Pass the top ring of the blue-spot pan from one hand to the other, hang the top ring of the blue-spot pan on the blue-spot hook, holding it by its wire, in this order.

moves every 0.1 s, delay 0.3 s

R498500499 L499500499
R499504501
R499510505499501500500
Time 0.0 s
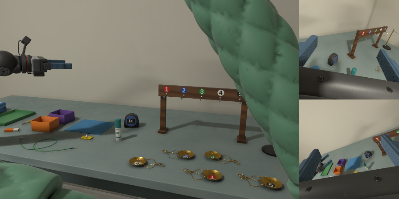C515 R506473398494507600593538503110e562576304 L418528498587507549549501413110e257575449

R500518511498501499500
R501523515497501499500
R501531520497502499500
R501538525496502499500
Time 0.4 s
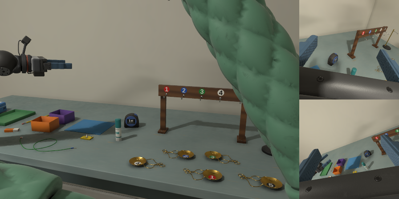C515 R506476400494508600593538502110e561578304 L418528498587507549549501413110e257575449

R502542528495502499500
R502543528495503499500
R501544527495503499500 L498500499
R501543526495503498460
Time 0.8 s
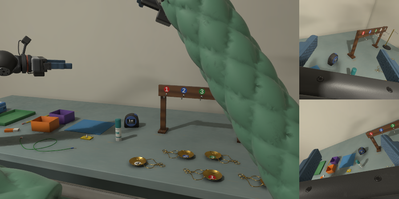C515 R508490410497514599593536498110e559585304 L418528498587507549549501413110e257575449

R501543526495502498460
R501544525496502499460e494512498
R501545525496503499460e495512499
R500545525495503499460e497508499
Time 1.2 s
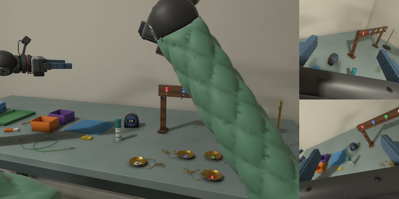C515 R509508422501521598594534492102e557592302 L418528498587507549549501413110e257575449

R500546524494503499460e499503499
R500546523493503498460e500499501
R499545522492504498477e504492504
R498545522490505498500e507485508
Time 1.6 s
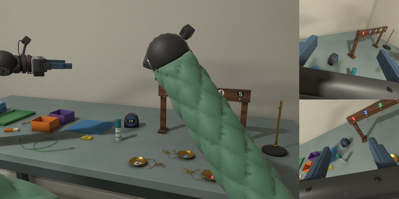C515 R510527434505527596594532486058e554598301 L418528498587507549549501413110e257575449

R498547522489506497500e508483513
R499546521488506497500e506487519
R498547520488506497500e502496525
R498546519488506497500e498504529
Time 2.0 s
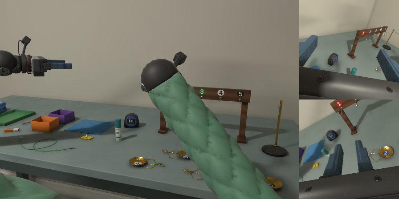C515 R510547444512539591593527476024e555596302 L418528498587507549549501413110e257575449

R497549519488506497500e493513533
R497548519488506497500e489520535
R496549519488506497500e486523536
R496549518488507497500e485524535
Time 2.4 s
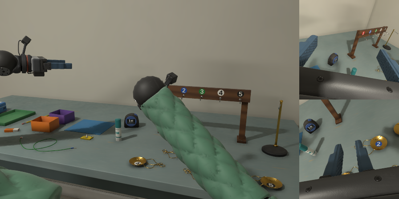C515 R510567453522554581592518464024e556594310 L418528498587507549549501413110e257575449

R496543515490506498500e485522531
R496536513491505498500e486519527
R497529510493504498500e488514522 L499500498
R498522507495503499500e490511517
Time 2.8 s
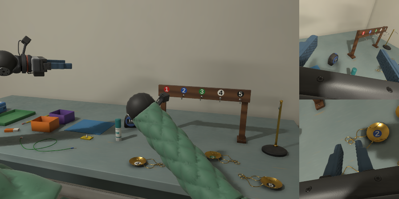C515 R509586460530565570589508454024e551602323 L418528498587507549549501413110e257575449

R499512504497501499500
R499505501
R499501499500500500500
hold
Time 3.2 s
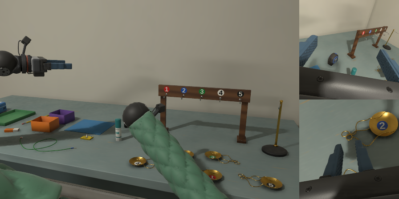C515 R508599465536571560586501449024e547608330 L418528498587507549549501413110e257575449

hold
hold
hold
R499499499
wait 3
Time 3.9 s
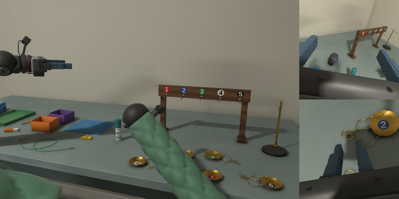C515 R508600466536571560586500449024e546608331 L418528498587507549549501413110e257575449

R500502502
R503504506
R505506510
R507508513
R508509514
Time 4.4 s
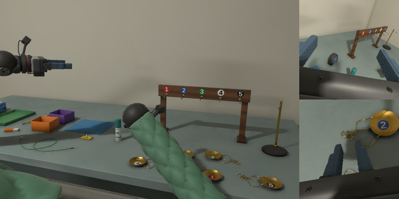C515 R508600466536571560586500449024e546608331 L418528498587507549549501413110e257575449

R508509513500499500500
R506509510
R503508505
R500507502
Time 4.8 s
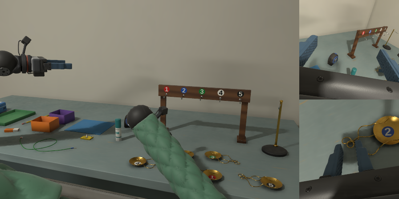C515 R511603471536572560586500449024e545609333 L418528498587507549549501413110e257575449

R499505500
R499503499
R499502499
hold
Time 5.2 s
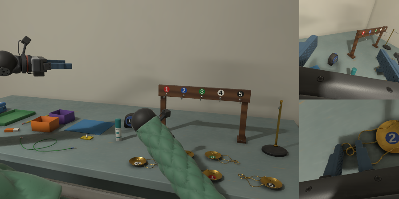C515 R513607474535572560586500449024e545610334 L418528498587507549549501413110e257575449

hold
R499501499500500500497
hold
R499501499500500500497
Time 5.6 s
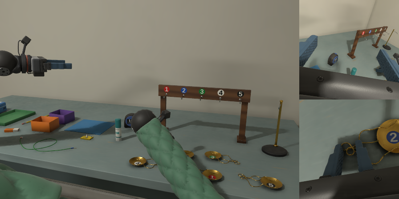C515 R513608474535571560586500449024e545610334 L418528498587507549549501413110e257575449

hold
R499501500500500500497
hold
R499501499500500500497
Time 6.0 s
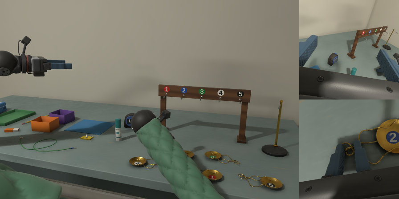C515 R513608474536571560586500449019e545610333 L418528498587507549549501413110e257575449

hold
hold
hold
R500498499500500502500e496504504 L503501497
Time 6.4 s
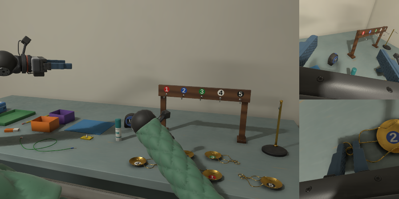C515 R513608474536571561586500449015e545610334 L418528498587507549549501413110e257575449

R502495498499499505500e498503503 L509503494499501501500
R504491498500498509500 L516506490497502501500
R505487497500498511500 L520507488496503501500
R507483496500498514500 L526509485496504502500
R509481496500497516500 L529510484496504503500
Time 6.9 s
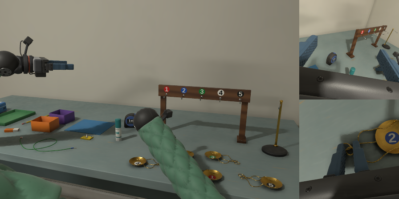C515 R513607474533573560586503450015e545610333 L420528497587508549549501413110e259575450

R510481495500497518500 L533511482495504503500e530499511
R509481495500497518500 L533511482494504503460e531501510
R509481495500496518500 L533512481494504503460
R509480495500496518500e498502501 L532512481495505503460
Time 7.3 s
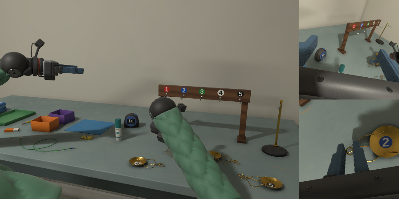C515 R517599473513578561586523453015e547608330 L433533491589514543544497410110e267574454

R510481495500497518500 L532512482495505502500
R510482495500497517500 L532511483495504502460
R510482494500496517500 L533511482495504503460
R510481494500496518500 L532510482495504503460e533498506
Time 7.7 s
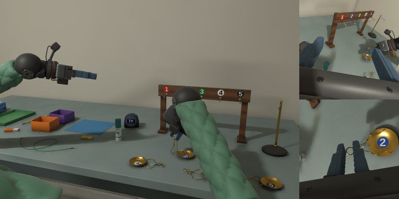C515 R521591471489578561579545458015e548607327 L447538483591521536538491408078e279574457

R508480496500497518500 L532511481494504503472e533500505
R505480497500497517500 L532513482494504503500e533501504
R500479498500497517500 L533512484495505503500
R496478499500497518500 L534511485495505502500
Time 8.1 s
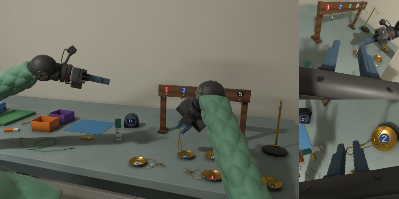C515 R526583469465572560566564461015e547608327 L462542476592528528533485407027e292573460

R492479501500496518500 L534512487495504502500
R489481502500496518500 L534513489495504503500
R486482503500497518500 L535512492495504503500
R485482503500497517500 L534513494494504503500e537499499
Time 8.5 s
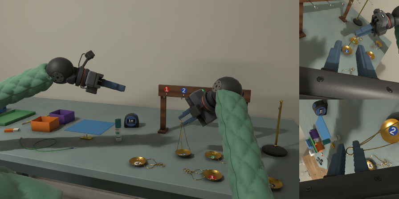C515 R527574469446561558549579464015e545611331 L477547470592533520528479406027e306572461

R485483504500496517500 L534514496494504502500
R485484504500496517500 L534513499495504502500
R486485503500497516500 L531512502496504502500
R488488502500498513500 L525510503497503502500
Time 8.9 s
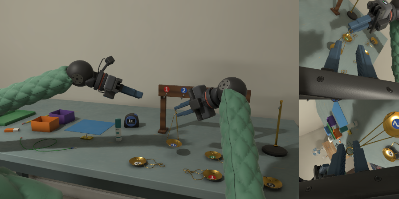C515 R521567470429544555529589466015e540615339 L492553467592539511523472407027e320571462

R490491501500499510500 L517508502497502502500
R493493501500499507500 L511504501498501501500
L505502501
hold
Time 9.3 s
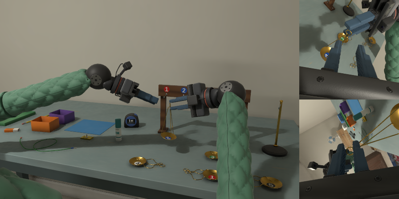C515 R517562472420529552512593466015e534620345 L504558468591542504519467407027e332570460

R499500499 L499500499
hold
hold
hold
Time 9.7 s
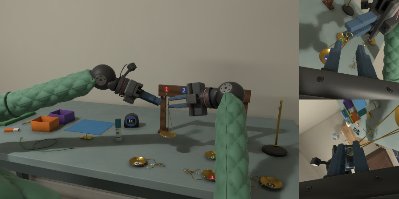C515 R515560472418524551507594466015e533622347 L507559468590543503519466408027e336570460

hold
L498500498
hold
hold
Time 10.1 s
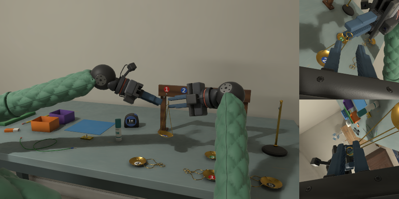C515 R515560472418524551507594466015e533622347 L507559468590543503519466408027e336570460

hold
hold
hold
hold
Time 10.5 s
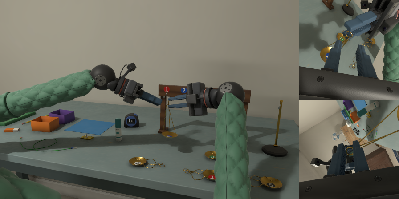C515 R515560472418524551507594466015e533622347 L507559468590543503519466408027e336570460

hold
hold
hold
hold
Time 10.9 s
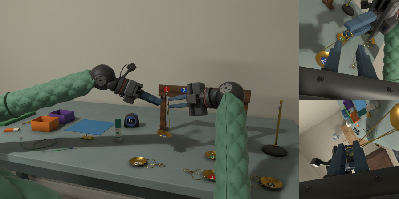C515 R515560472418524551507594466015e533622347 L507559468590543503519466408027e336570460

hold
hold
hold
L500500500500504499500
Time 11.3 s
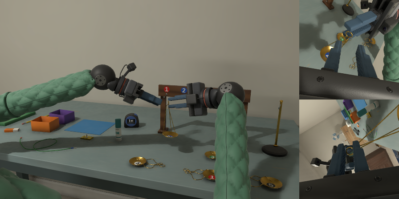C515 R515560472418524551507594466015e533622347 L507559468590543503519466408027e336570460

L502501500500507498500
L504502501501510497500
L504502501501510497500
L501501501500506498500
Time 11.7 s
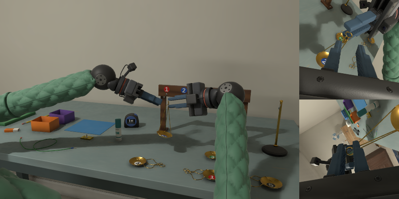C515 R515560472418524551507594466015e533622347 L507559469591542499515466407027e336570460

hold
hold
hold
hold
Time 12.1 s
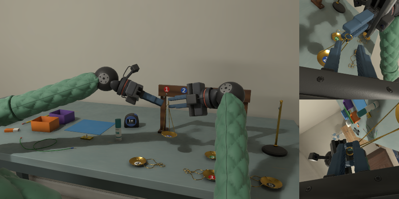C515 R515560472418524551507594466015e533622347 L509560469592539490504466406027e338573459

hold
hold
hold
hold
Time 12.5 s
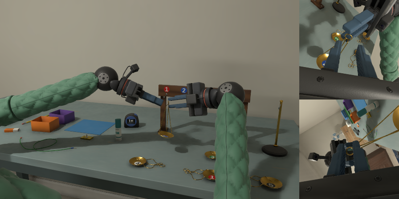C515 R515560472418524551507594466015e533622347 L509559469592539490504466406027e338574459

hold
hold
hold
hold
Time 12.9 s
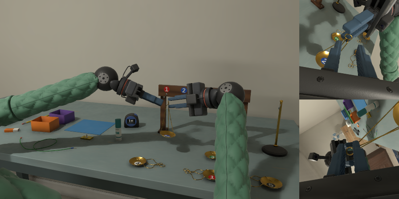C515 R515560472418524551507594466015e533622347 L509559469592539490504466406027e338574459

hold
hold
hold
hold
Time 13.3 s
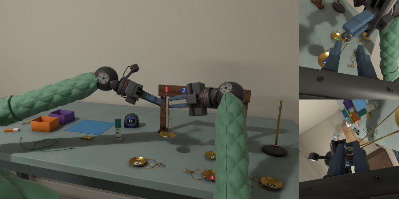C515 R515560472418524551507594466015e533622347 L509559469592539490504466406027e338574459

hold
hold
hold
hold
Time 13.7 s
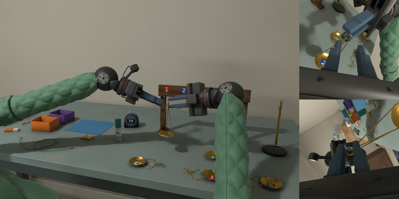C515 R515560472418524551507594466015e533622347 L509559469592539490504466406027e338574459

hold
hold
hold
hold
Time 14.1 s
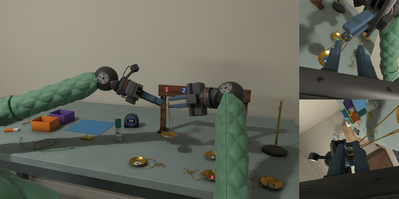C515 R515560472418524551507594466015e533622347 L509559469592539490504466406027e338574459

hold
hold
hold
hold
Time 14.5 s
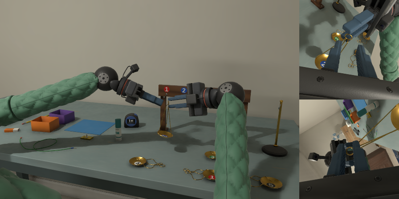C515 R515560472418524551507594466015e533622347 L509559469592539490504466406027e338574459

hold
hold
R498499497500497501500 L498499497
R497498495500494502500 L498498495500498500500
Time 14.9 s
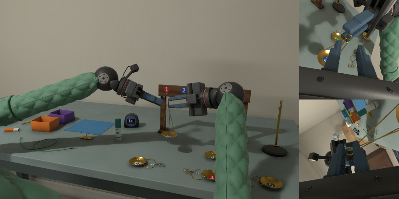C515 R515560472418524551507594466015e533622347 L509559469592539490504466406027e338574459

R496497493499491503500 L497497492500497501500
R495496491499488504500 L496496491500497501500
R495496490499486505500 L496496490500496501500
R495497490499487505500 L496497490500496501500
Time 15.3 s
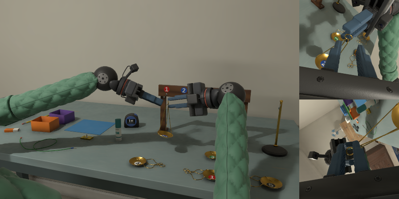C515 R515560471414523546507594466015e532622348 L508559468592539492506466406027e338573459

R495497492499489504500 L497497491500497501500
R496497494500492503500 L498498493500498501500
R497498496500496501500 L498498496500499501500
hold
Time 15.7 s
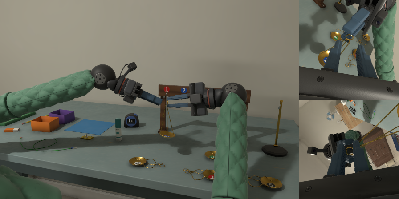C515 R513558467406517529506594466015e531621353 L507558464591541496511466407027e336571460

R499499499
hold
hold
hold
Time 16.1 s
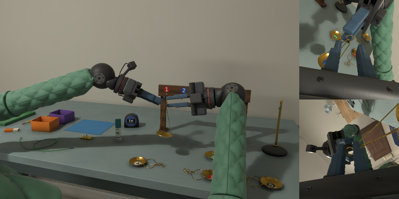C515 R513557466404516524507594466015e530620355 L507557463591542497513466407027e336569460

hold
hold
hold
hold
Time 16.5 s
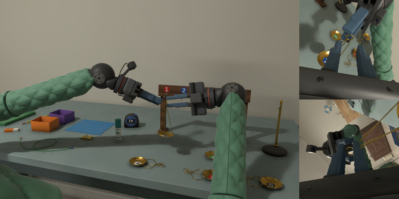C515 R513557467404516524507594466015e530620355 L507557463591542497513466407027e336569460

hold
hold
hold
hold
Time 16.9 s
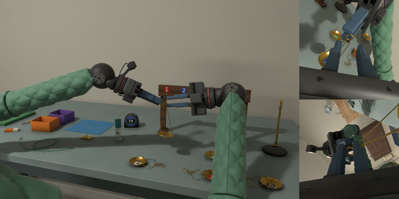C515 R513557467404516524507594466015e530620355 L507557463591542497513466407027e336569460

hold
L502501499
L505502499
L508502500
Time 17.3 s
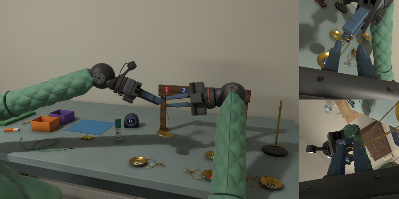C515 R513557467404516524507594466015e530620355 L507557463591542497513466407027e336569460

L509502501
L508501501
L506500500
L504500500
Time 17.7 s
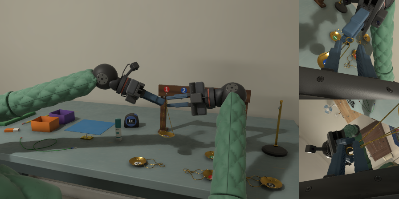C515 R513557466404516524507594466015e530620355 L509558463591542497513466407027e338569460

L502500500
L500500499
hold
L498500499500500500495
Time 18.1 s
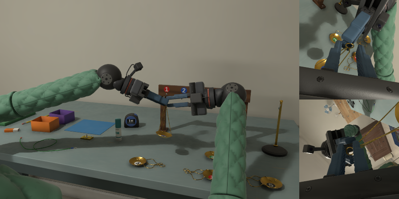C515 R513557466404516524507594466015e530620355 L513558464591542497513466407027e341569459

hold
hold
L499499499500500500495
hold
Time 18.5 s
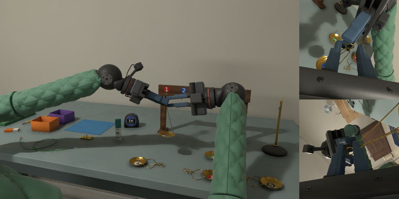C515 R513557466404516524507594466015e530620355 L513558464591542497513466407025e341569459

L499500498500500500495
hold
L499500499500500500495
L499500499
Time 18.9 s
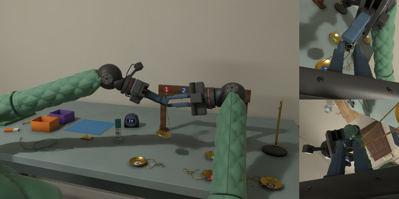C515 R513557466404516524507594466015e530620355 L513558464591542497513466407015e341569459

hold
hold
hold
hold
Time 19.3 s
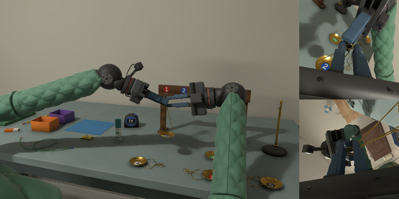C515 R513557466404516524507594466015e530620355 L513558464591542497513466407015e341569459

hold
hold
hold
hold
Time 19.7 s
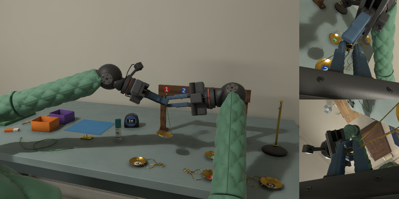C515 R513557466404516524507594466015e530620355 L513558464591542497513466407015e341569459

hold
R499500499500500500513
hold
hold
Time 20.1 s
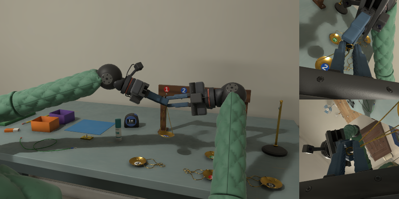C515 R513557466404516524507594466015e530620355 L513558464591542497513466407015e341569459

hold
hold
R503500500
R510500503
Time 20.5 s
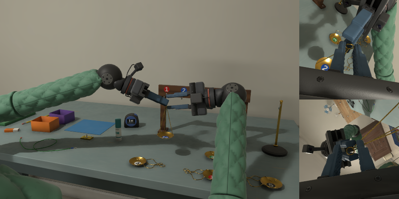C515 R513558466404516524507594466028e530620355 L513558464591542497513466407015e341569459

R518500502499501498500 L500500501500498501500
R525500498497504494500 L501500504500497502500
R528498493496507490500 L503500507501495504500
R528497489495508487500 L505501510501492506500
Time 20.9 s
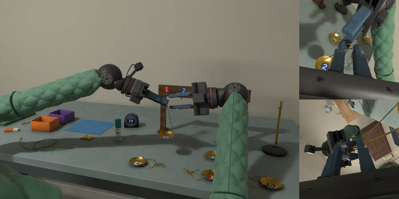C515 R516558467404516524507594466028e531620356 L513558464591542497513466407015e341569459

R527498488495509486500 L507502514502489508500
R526498488495509486500e522475481 L509503518502488509500
R526498488494509486500 L510502521502487510500
R526497488494509487500 L509502522502486511500
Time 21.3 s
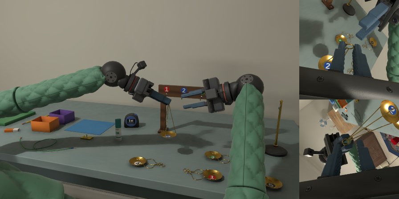C515 R526557465409529531515590460028e538612351 L515558467588547504522467408015e344564459

R524498489495508488500 L509502521502485511500
R521498490496507489500 L509502521502485510500
R515498492496506491500 L509502521502486510500
R511498494497504493500 L509502522502486511500
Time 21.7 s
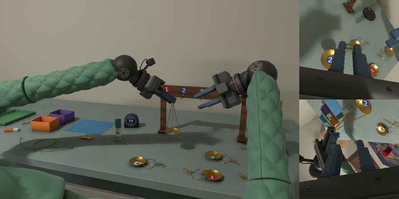C515 R539556460423551539528581449028e547602342 L520560477576560523546475414015e353554458

R505499496499502496500 L508503521502486511500
L508502521502486510500
L506502519502486510500
L504501516502488508500
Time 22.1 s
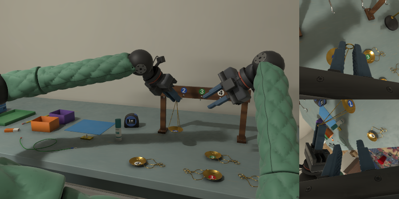C515 R546556457432560541532576443028e552595336 L524561486562569537563484424015e365544454

R499500499 L503501513502491506500
L502501510501494505500
L500501505501496503500
L499500501
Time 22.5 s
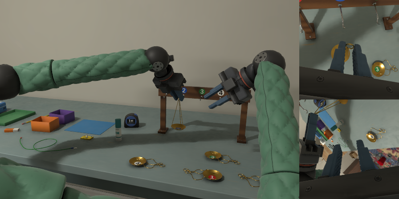C515 R546556457433561542533575443028e552595336 L527562495543576550579497438015e378536447

L499499499500500500500
L499499499
hold
hold
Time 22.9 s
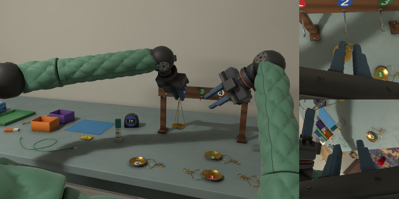C515 R546556457433561542533575443028e552595336 L528562497537577552581500442015e383534444

hold
hold
hold
hold
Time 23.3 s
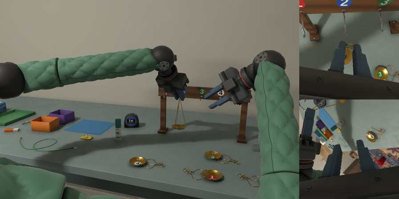C515 R546556457433561542533575443028e552595336 L528562497537577552581500442015e384534444

hold
hold
hold
hold
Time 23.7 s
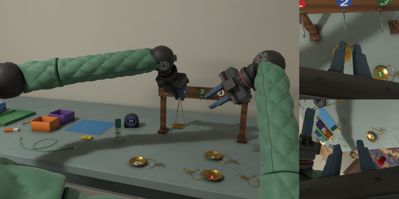C515 R546556457433561542533575443028e552595336 L528562497537577552581500442015e384534444

hold
hold
hold
hold
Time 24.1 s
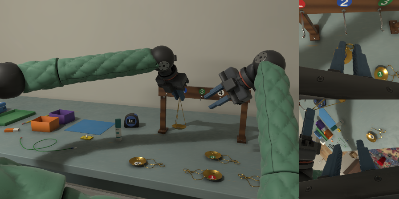C515 R546556457433561542533575443028e552595336 L528562497537577552581500442015e384534444

hold
L499500501
L499501503
L500502506
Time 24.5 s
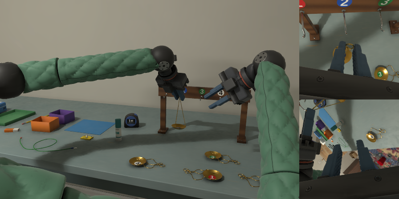C515 R546556457433561542533575443028e552595336 L528562497537577552581500442015e384534444

L500502508
L501503508
L501503508500500500500
L501503506
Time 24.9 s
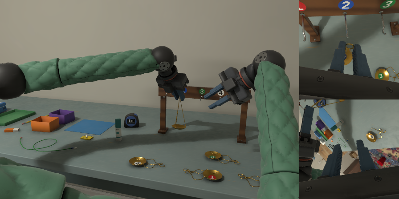C515 R546556457433561542533575443028e552595336 L529563499537577552581500442015e384535444

L499502504
L499502502
L499502502
L500503502
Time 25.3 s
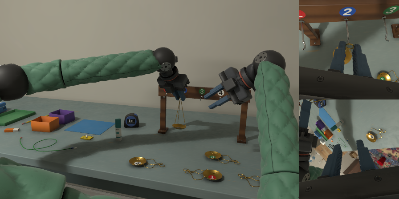C515 R546556457433561542533575443028e552595336 L530564503537577552581500442015e387535442

L500503501
L499503500e510500493
L499503499
L498502499
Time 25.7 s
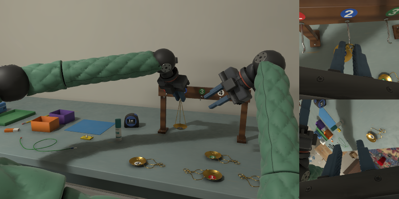C515 R546556457433561542533575443028e552595336 L530565504537577552581500442015e387536442

hold
hold
L499500499
hold
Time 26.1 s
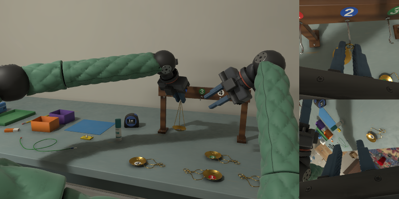C515 R546556457433561542533575443028e552595336 L530566504537577552581500442015e387536442

hold
L498500499500500500517
hold
hold
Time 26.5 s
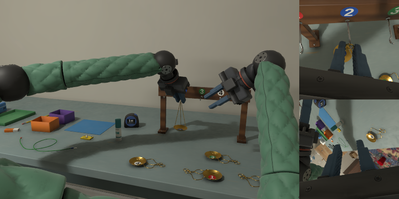C515 R546556457433561542533575443028e552595336 L530567504537577552581500442015e387536442

hold
L498498497
L495492493
L491485488
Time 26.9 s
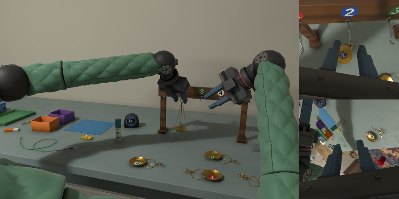C515 R546556457433561542533575443028e552595336 L530567504537577552581500442032e387536442

L486477480
L482473471
L481474465
L482479463
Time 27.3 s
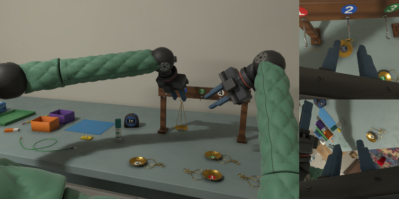C515 R546556457433561542533575443028e552595336 L528563501537577552581500442032e385534443

L485484468
L489488476
L493494488
L497498495
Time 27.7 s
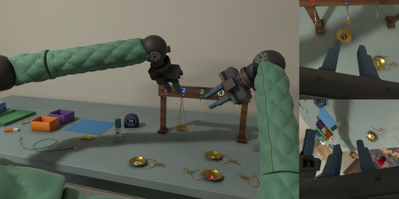C515 R546555457433561542533575443028e552595336 L521553487537577552581500442032e376529448

hold
hold
hold
hold
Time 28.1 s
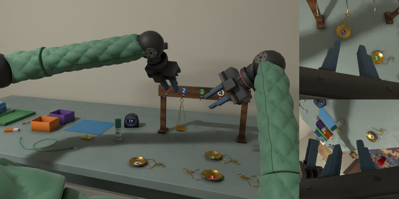C515 R546556457433561542533575443028e552595336 L519550483537577552581500442032e373528450

hold
hold
hold
hold
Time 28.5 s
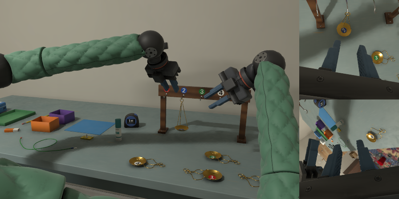C515 R546556457433561542533575443028e552595336 L519550483537577552581500442032e373528450

hold
hold
hold
hold
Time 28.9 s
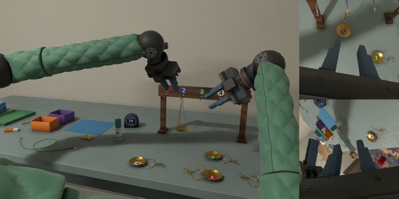C515 R546556457433561542533575443028e552595336 L519550483537577552581500442032e373528449

hold
hold
hold
hold
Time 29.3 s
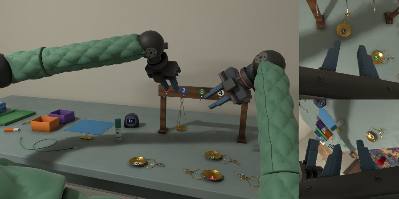C515 R546556457433561542533575443028e552595336 L519550483537577552581500442032e373528450

hold
hold
hold
hold
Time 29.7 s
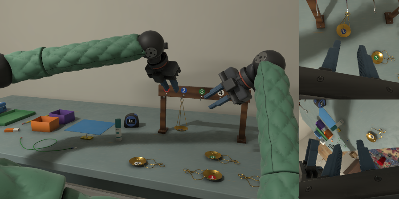C515 R546556457433561542533575443028e552595336 L519550483537577552581500442032e373528450

done
